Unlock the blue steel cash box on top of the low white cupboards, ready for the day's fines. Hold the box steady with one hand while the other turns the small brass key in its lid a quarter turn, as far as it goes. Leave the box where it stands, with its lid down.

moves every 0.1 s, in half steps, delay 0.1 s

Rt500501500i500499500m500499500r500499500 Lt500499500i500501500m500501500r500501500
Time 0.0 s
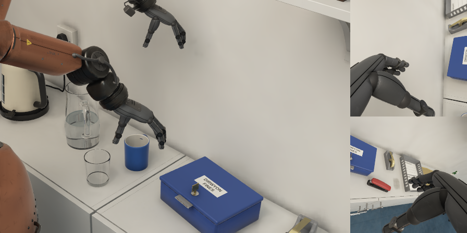C531 R490680523501600500600499504081t513490603i518589604m503590605r489590602e408605477 L502666623501600500400501495081t513510603i518411604m503411605r489410602e402609612

R504504508498492499500t500512501i500488501m500488500r500488500 L504508498498502499500t500496501i500505501m500505500r500505500
R514510522497480501500t500511501i500486501 L509522494498506496500i500505501
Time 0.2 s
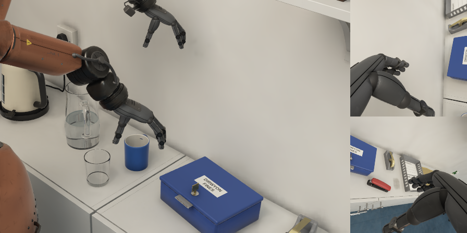C531 R490680523501600500600499505081t513490603i518588605m503589605r489589602e408605477 L502666623501600500400501496081t513510603i518412605m503411605r489410602e402609612

R527520538493466503500t500514501i500487501m500488500r500489500 L518542488499512494500t500496501i500503501m500501500r500504500
R538528555492454502500t500512500i500489500m500488500r500489500 L526560484498516492500t500491502i500504501m500500501r500502500
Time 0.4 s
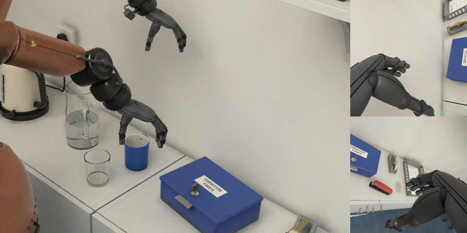C531 R492682526500600498599500515066t513500604i518577605m503579605r489579602e410606478 L504669622503600499400503499079t513507604i518416605m503415605r489414602e403610613

R544534564490448500500t500512500i500489500m500488500r500488500 L528570483497518491500t500498500i500501500m500502500
R544538566491446499500t500512500i500490500m500488500r500488500 L527574485495520489500
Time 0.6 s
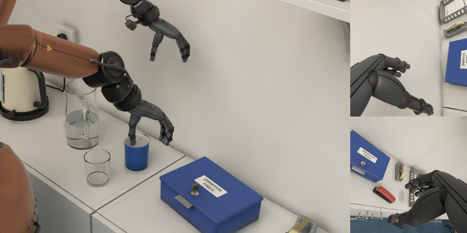C531 R497686532501600495594501533053t513506605i518571606m503573605r490574602e416608480 L507676620506600498400506505075t513503605i518417606m503414606r490415602e405611614

R543540565492444497500t500511500i500493500m500489500r500489500 L525576485495520489500
R543542565491444496500t501510499i500494499m500497499r500494500 L523576484494518491500
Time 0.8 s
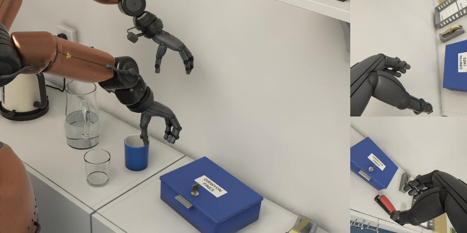C531 R502690540502600491585503552040t513513605i518565606m503566605r490566602e425612482 L510685618509599496401510513074t513504605i518417605m503416605r490416602e409614617

R542544562491444496500t500502500i500496500m500495500r500495500 L520578485494518491500
R541546561492444494500t500505499i500494499m500497499 L521578487494520491500
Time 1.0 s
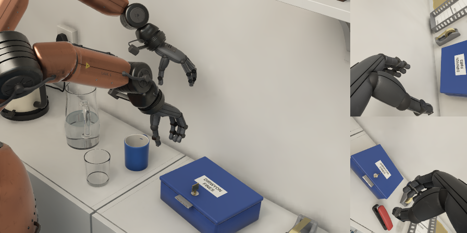C531 R507695547506599488573504569031t513519604i518561605m503562605r490562602e434617484 L513693616512599493403513519075t513504604i518417605m503416605r490416602e413618621

R539548560493444493500t501518494i500488497m500492498 L518578491494520491500
R538550557493444493500t500507499i500496500m500499500 L516578491495518489500
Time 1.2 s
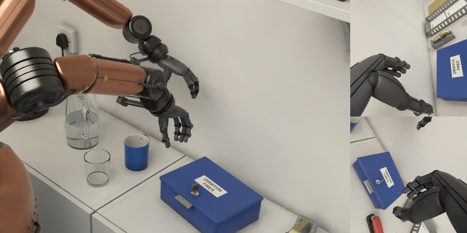C531 R512700553510599486557505582027t513520604i518558605m503560605r490560602e442625485 L515702614514598490405517527075t513505604i518417605m503417605r490416602e416625627

R538556555494444491500t500496501i500503501 L513578492494518491500
R535560552495444489500t499489503 L512578493494518491500
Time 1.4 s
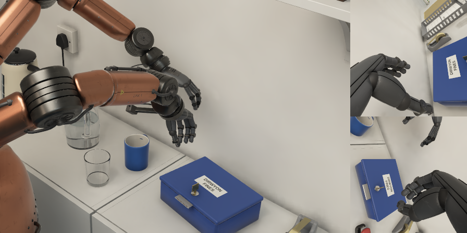C531 R516706560516598486538507592014t513529602i518554604m503558604r490560602e450635487 L517711613517598487408520533075t513505604i518417605m503417605r490416602e419633633

R531564547495444489500 L511580495494518491500
R529566543495444489500 L508580496491518492500
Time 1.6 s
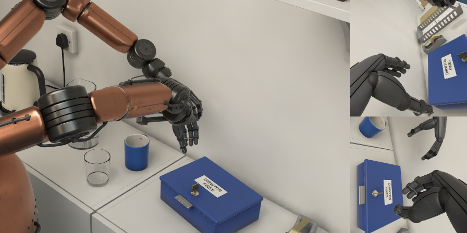C531 R520714565522597488518508598025t513521604i518558605m503559605r490560602e457645490 L518720613519597484411524538075t513505604i518417605m503417605r490416602e421642639

R526570537498446489500 L507580497491520492500
R520572528499446487500 L506578499493520493500
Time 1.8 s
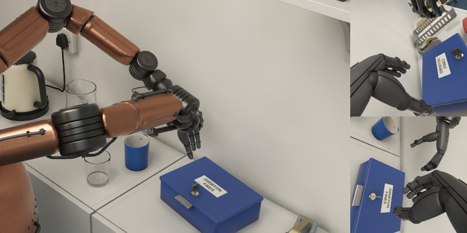C531 R523719569526596490503509600027t512520604i518559605m503559605r490560602e461657495 L519727612520596480414527543075t513505604i518417605m503417605r490416602e422653644

R514568519499444487500 L503570499493518493500
R509560511501446488500 L500558500493518493500
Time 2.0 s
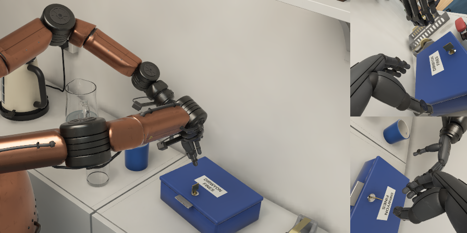C531 R526730573532595497478511597028t512519604i518559605m503559605r490560602e463667499 L520738612521594475419531550075t513505604i518417605m503417605r490416602e423665647

R504548505502454489500 L499544502493514496500
R500532500501466491500 L499530502495510497500
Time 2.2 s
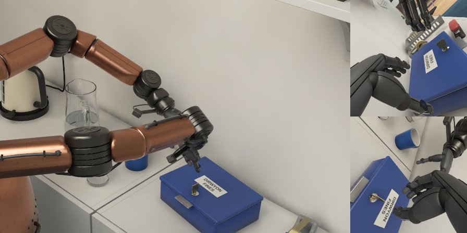C531 R526736574536593504460512591028t512519604i518559605m503559605r490560602e464676504 L520744612521593471423535554075t513505604i518417605m503417605r490416602e424674648

R499514497501480496500 L500514500497506498500
R500504500 L498504499
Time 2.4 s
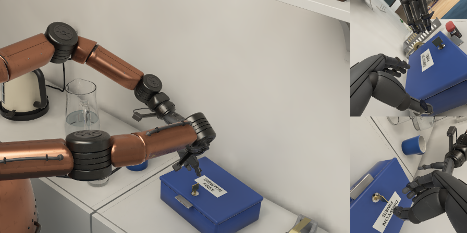C531 R526739574537592508450512586028t512519604i518559605m503559605r490560602e464680506 L520747612522592468425536556075t513505604i518417605m503417605r490416602e424679648

L498500499
hold
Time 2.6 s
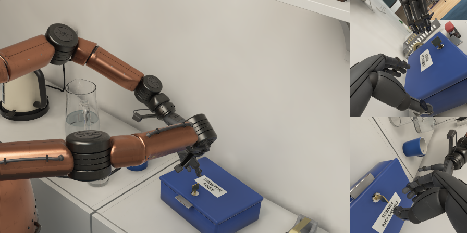C531 R527739574537592509449512585028t512519604i518559605m503559605r490560602e463681508 L520747612521592468426537556075t513505604i518417605m503417605r490416602e424680648

Rt500501500i500498500m500499500r500498500
R500508500499500497500t500505500i500495500m500495500r500495500 L502506497
R503522502499502494500i500494500r500495500 L506514494
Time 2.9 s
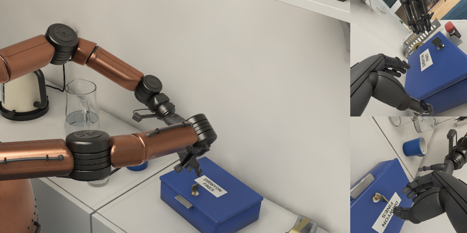C531 R527739574537592509449512585027t512519604i518559605m503559605r490560602e463681508 L520747612521592468426537556075t513505604i518417605m503417605r490416602e424680648

R505534503499502494500t500505500i500494500m500495500r500494500 L509526494502500501500
R504540505501502496500t500504500i500494500m500495500r500494500 L510536492
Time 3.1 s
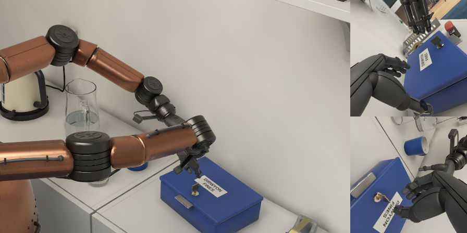C531 R527742575539592508449514585021t512522604i518555606m503556605r490556602e463682508 L521749611521592468426537556075t513505604i518417605m503417605r490416602e425682647

R503542502t500504500i500494500m500495500r500494500 L507544493502498501500
R500538500t500504500i500494500m500495500r500494500 L505544496
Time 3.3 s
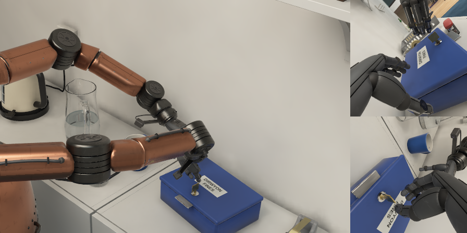C531 R527746575541591508450515585016t513525604i518552606m503554605r490553602e463684509 L522753610521593468425536556075t513505604i518417605m503417605r490416602e427685646

R500530500t500504500i500494500m500495500r500494500 L503538499
R500522500t500504500i500494500m500495500r500494500 L501530498
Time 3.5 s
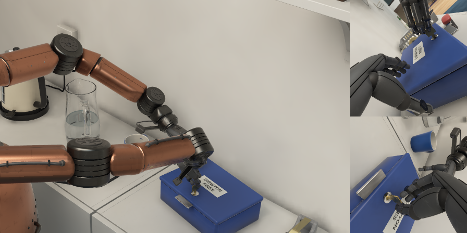C531 R528750575541591508450515586011t513526604i518549606m503551605r490550602e463687510 L522757610521593469425535556075t513505604i518417605m503417605r490416602e428688645

R497512501t500505500i500495499m500495500r500495500 L498520499
R500504500t500505500i500496499m500495500
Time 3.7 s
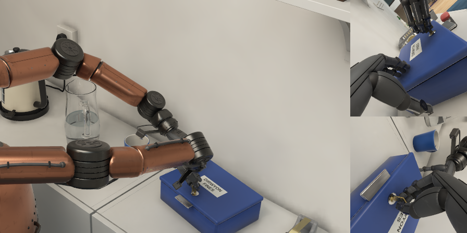C531 R528753575541591508450515586005t513529605i518545606m503547605r489546603e462689511 L523760610522593469425536556076t513505604i518417605m504415604r490416602e428691644

Rt501505498i500496498m500499499r500495500
Rt502518493i499489496m500497498 Lm499505502
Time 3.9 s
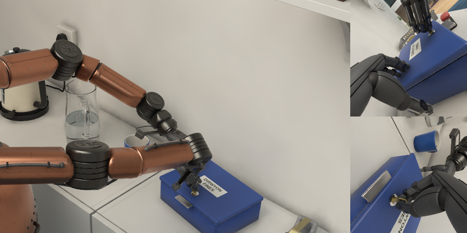C531 R527754575541591508450515586001t512530605i518543605m503545605r489543603e462689511 L522761610523592469425537555078t513505604i518416605m504413604r490415602e428692644

Rt504531483i498481491m501493495
Rt506537476i497478487m501491494 Lm499506502r500501500
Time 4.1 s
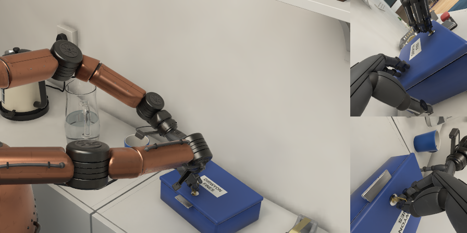C531 R527754575541591508450515586000t512531604i518542605m503544605r489541603e462689511 L522761610523592468426537555078t513505604i518416605m504413604r490415602e428692645

Rt506536477i497478487 Lm499506502
Rt506536477i497476486m500490495r500499499 Lm499507502
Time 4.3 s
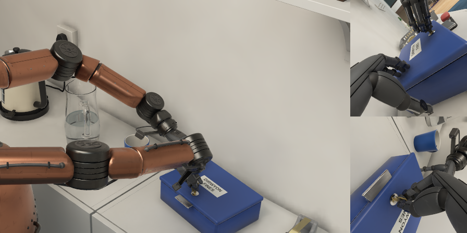C531 R527754575541591508450515586000t512533604i518541605m504543604r489539603e462689511 L522761610523592468426538555077t513505604i518416605m504413604r490415602e428692645

Lm499507502
Lm499508503
hold
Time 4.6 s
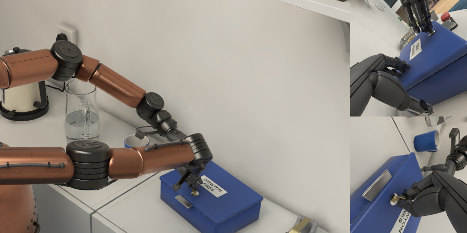C531 R527754575541591508450515586000t512533604i518541605m505542604r489538602e462689511 L522761610523592468426538555077t513505604i518416605m504414604r490416602e428692645

R501500503502510501500 Lm499509503
R501500503501524503500
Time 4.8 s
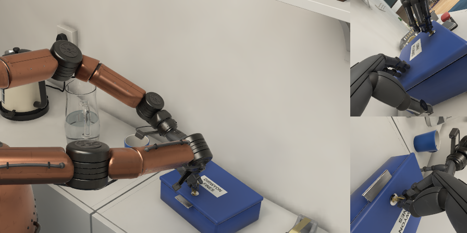C531 R527754575541591508451514586000t512533604i518541605m504542604r489538602e462689511 L522761610523592468426538555077t513505604i518416605m504414605r490416602e428692645

R501502506502538504500e506484466 Lm499509502
R501502506504550505500 Lm499509502
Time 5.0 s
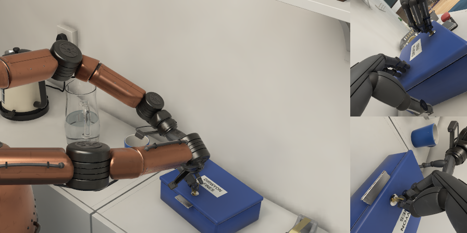C531 R527754575541591504461513591000t511532604i518540605m504543604r489538602e463688508 L522761610523592468426538555077t513505604i518417605m504414605r490416602e428692645

R501502506504554505500 Lm499510502
R503502507504556505500t509537476i497480487m500488493
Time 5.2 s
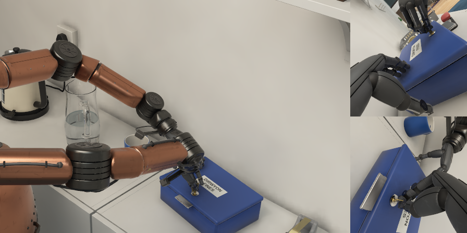C531 R527754575540592498479511597000t510532604i518539604m505545605r489538602e464686504 L522761610523592468426538555077t513505604i518417605m503414605r490416602e428692645

R503504507504556505500 Lm499510501
R503504507505556503500 Lm499511501
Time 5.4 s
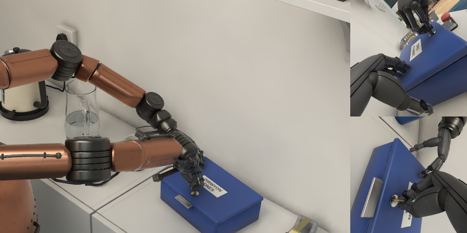C531 R528754576537593492499509600000t509532604i518538604m503545605r489538602e464681504 L522760610523592468426538555077t513505604i518417605m503415606r490416602e428692645

R503506507503556502500t511537476i497482489
R504506505503556502500
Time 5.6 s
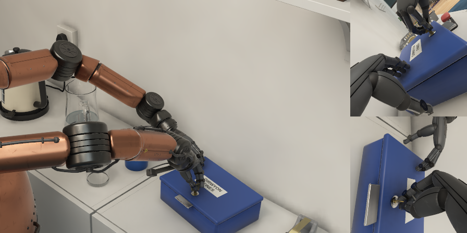C531 R528754576534593487520506598000t508532604i518537604m501545604r489538602e463674507 L523760610523592468426538555076t513505604i518417605m503415605r490416602e428692645

R503508502504556501500
R504510501506558502500 Lm500511501
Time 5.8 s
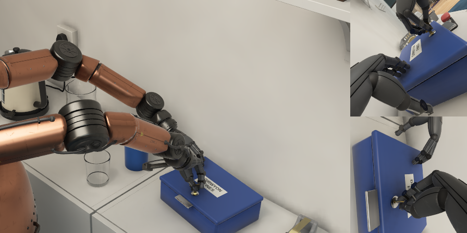C531 R528753576531593482539505592000t508532603i518537604m501545604r489538602e461667514 L523760610523592468426538555076t513505604i518417605m503415605r490416602e428692645

R506510502504558501500
R507510500504558498500t514537476 Lm500512501
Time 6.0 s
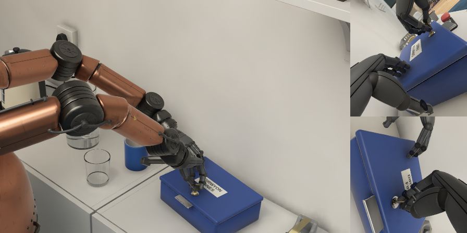C531 R528753576527594479557502582000t507533603i518537604m501545604r489538602e456662525 L522761610523592468426538555076t513505604i518417605m503415605r490416602e428692645

R507510497505556496500
R507510497505556496500
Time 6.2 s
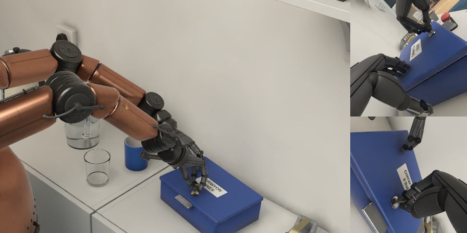C531 R528753577523594476572500569000t507533603i518537603m501545604r489538602e450662536 L522761610523592468426538555076t513505604i518417605m503415605r490416602e428692644

R508510498505558496500 Lm500513501
R507510497505558496500
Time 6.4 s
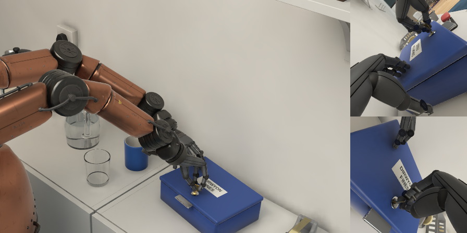C531 R528753577520595474585497553000t508533603i518537603m501545604r489538602e445663544 L522761610523592468426538555076t513505604i518417605m503415605r490416602e428692644

R507510497503554495500
R507510497502550497500 Lm500514500
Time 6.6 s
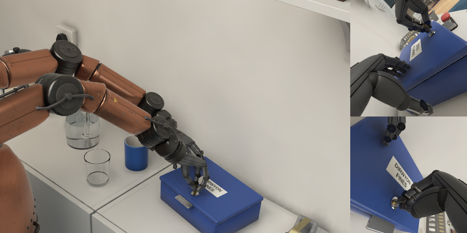C531 R529753577516595473594494534000t507532603i518537603m501545604r489538602e442667549 L523761610523592468426538555076t513505604i518417605m503415605r490416602e428692644

R508510496502544497500t515537476i498483490m503486493
R506510494501538496500
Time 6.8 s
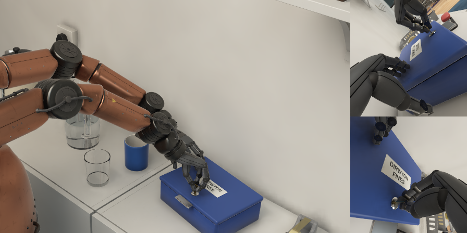C531 R529753577512595472598492517000t507532603i517536603m501545604r489538602e441672551 L523761610523592468426538555076t513505604i518417605m503415605r490416602e428692644

R505510496501532496500 Lm500514501
R505510496501526498500t516537476i498484490m501484491
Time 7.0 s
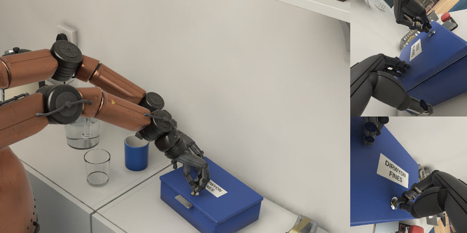C531 R529752577511595470599490504000t508533603i517536603m504546605r489538602e440676552 L523761610523592468426538555076t513505604i518417605m503415605r490416602e428692644

R504510498500518500500 Lm500515501
hold
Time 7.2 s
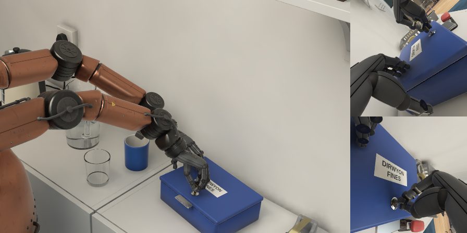C531 R529752577509595470599489496000t507532603i517535603m504547605r489538602e441679551 L523761610523592468426538555076t513505604i518417605m503415605r490416602e428692644

Rt518538475i498486491m501483490
Lm500516501
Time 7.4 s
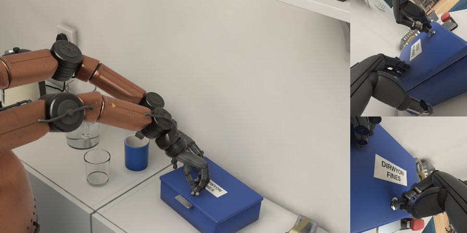C531 R529753577509595470599489495000t506533603i517535603m503547605r489538602e441681551 L523761610523592468426538555076t513505604i518417605m503415605r490416602e428692644

R502502501500500500500
R503502502
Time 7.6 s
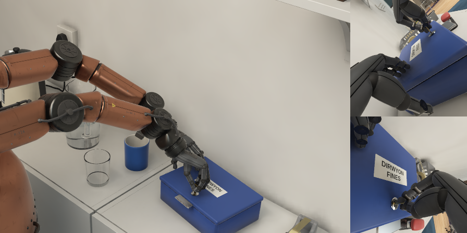C531 R529753577509595470599489495000t507533603i517535603m504547605r489538602e441681551 L523761610523592468426538555076t513505604i518417605m503415605r490416602e428692644

hold
Rt519538475i498487492m501482490 Lm500516501
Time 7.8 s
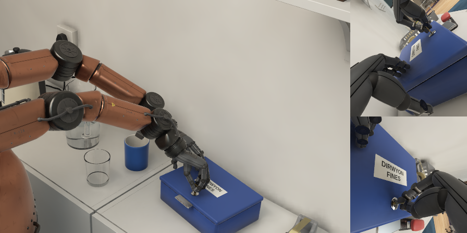C531 R529752577510595471599489496000t507533603i517535603m504547605r489538602e441680551 L523760610523592468426538555076t513505604i518417605m503416605r490416602e428692644

L497516501
R504504501499498502500t513523490i499492496m500489495
R504508498498490503500t501502500i500499500m500499500
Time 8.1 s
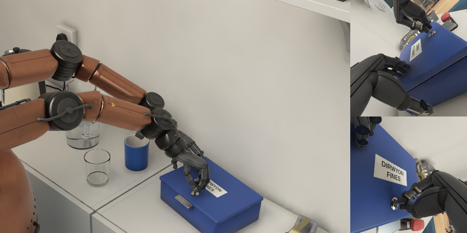C531 R529752577510595470599489496000t507533603i517535603m503547605r489538602e441680551 L523760610523592468426538555076t513505604i518417605m503416605r490416602e428692644

R503510495499482504500t500498500i500502500m500502500r500502500
R502510497499478504500t500497500i501504500m501505500r500505500 Lm501517501
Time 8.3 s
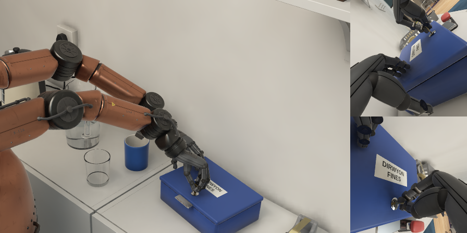C531 R529752577510595470599489500000t506531604i517536603m503547605r489538602e441679552 L523760610523592468426538555076t513505604i518417605m503415605r490416602e428692644

R501508496498476503500t502492499i501513500m500510500r499515502
R499504497498474503500t505479500i502532501m501521500r499525501
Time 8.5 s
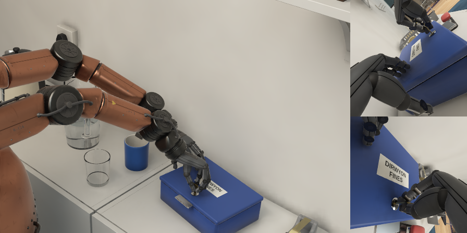C531 R529753577511595471599491508000t506530604i517536603m503548605r489540602e440676552 L523760610523592468426538555076t513505604i518417605m503416605r490416602e428692644

R498498499498474503500t506481500i502536497m500516500 L496512499
R500486500498474503500t504487501i500523500m500511500r501513499 L497504501
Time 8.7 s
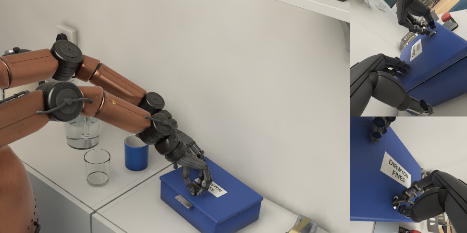C531 R529754576513595471598492518016t508523604i518546605m504557605r489551603e440673551 L523760610523592468426538555076t513505604i518417605m504416605r490416602e428692645

R499472502498474503500i499507500r501508499 L493484503
R496452499498476503500t501500500i498498502 L483458508
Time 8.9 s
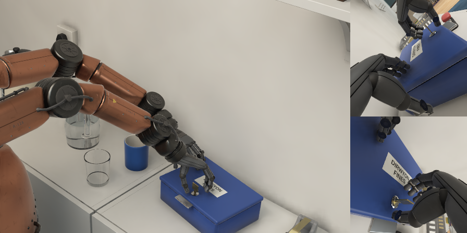C531 R529753576514595472596494528044t511511604i519569603m504567605r489563603e441669550 L523760610523592468426537555075t513505604i518417605m504418606r490416602e428691644

R487432494499478502500t501501500 L475432515m500505500
R479420488499482502500 L468414519502500501500m499489500
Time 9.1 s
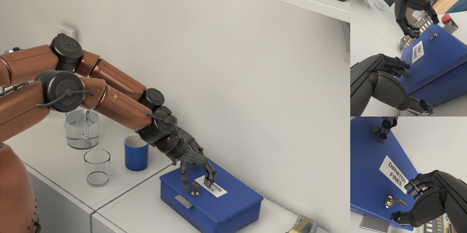C531 R529748576516595472593495537045t512510604i518569605m504567605r489567602e441663548 L521756611521593469425536556069t513505604i518417605m504431606r490416602e427687646

R473418486499486502500 L464410521m499486499
R468422483499488502500 L464418521m500487499
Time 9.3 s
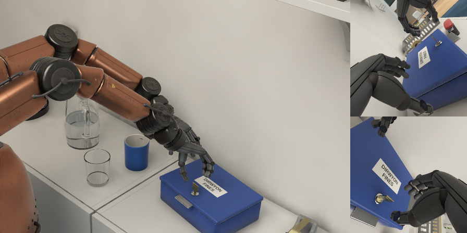C531 R527739575517595473590496543044t512511604i517568605m504567605r489568602e440653546 L518747613521593469425536556069t513505604i518417605m504429606r490416602e423679649

R470436484499492502500 L470432519
R476456489499496502500 L478452514m500497500
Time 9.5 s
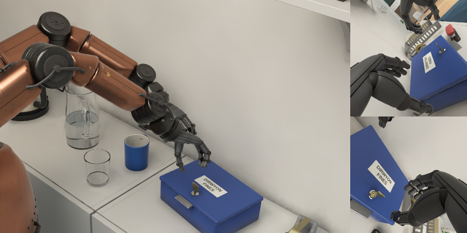C531 R524730573518595473588496547044t512511604i517567605m504567605r489568602e437644543 L514738615521593470425535556074t513505604i518417605m503419606r490416602e418671651

R487474491499498502500 L487472508
hold
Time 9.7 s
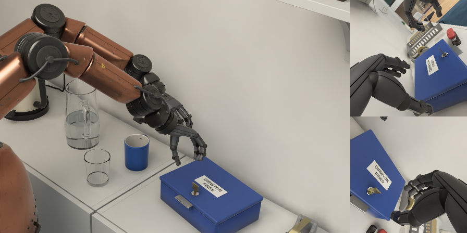C531 R521725572518595473587497549044t512511604i517567605m504567605r489568602e434639541 L512732617521593470425535556076t513505604i518417605m504417605r490416602e415666652

hold
R500500500 L500500500
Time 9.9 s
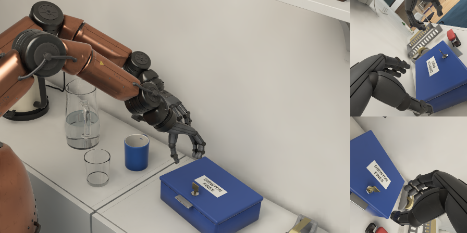C531 R520724571518595473587497550044t512511604i517567605m504567605r489568602e434637540 L511731617521593469425535556076t513505604i518417605m503416605r490416602e414665652

hold
hold
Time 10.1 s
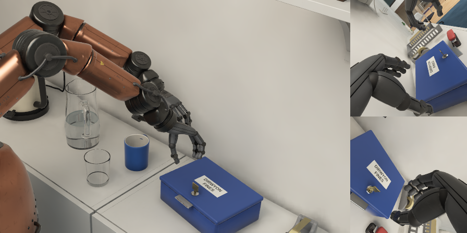C531 R520724571518595473587497549044t512511604i517567605m504567605r489568602e434637540 L511731617521593469425535556076t513505604i518417605m503416605r490416602e414665652

hold
hold
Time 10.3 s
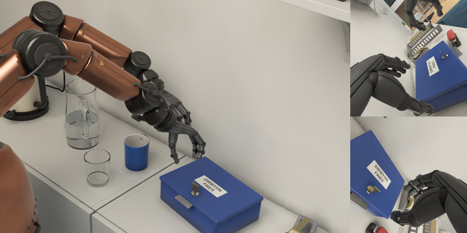C531 R520724571518595473587497549044t512511604i517567605m504567605r489568602e434637540 L511731617521593469425535556076t513505604i518417605m503416605r490416602e414665652

hold
hold
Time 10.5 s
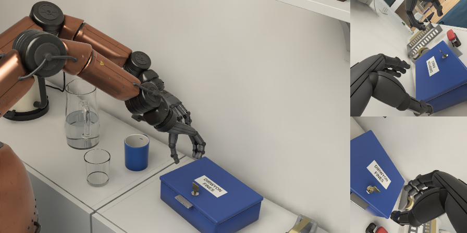C531 R520724571518595473587497549044t512511604i517567605m504567605r489568602e434637540 L511731618521593469425535556076t513505604i518417605m503416605r490416602e414665652

hold
hold
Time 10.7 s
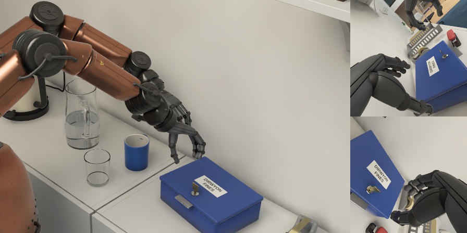C531 R520724571518595473587497549044t512511604i517567605m504567605r489568602e434637540 L511731618521593469425535556076t513505604i518417605m503416605r490416602e414665652

done
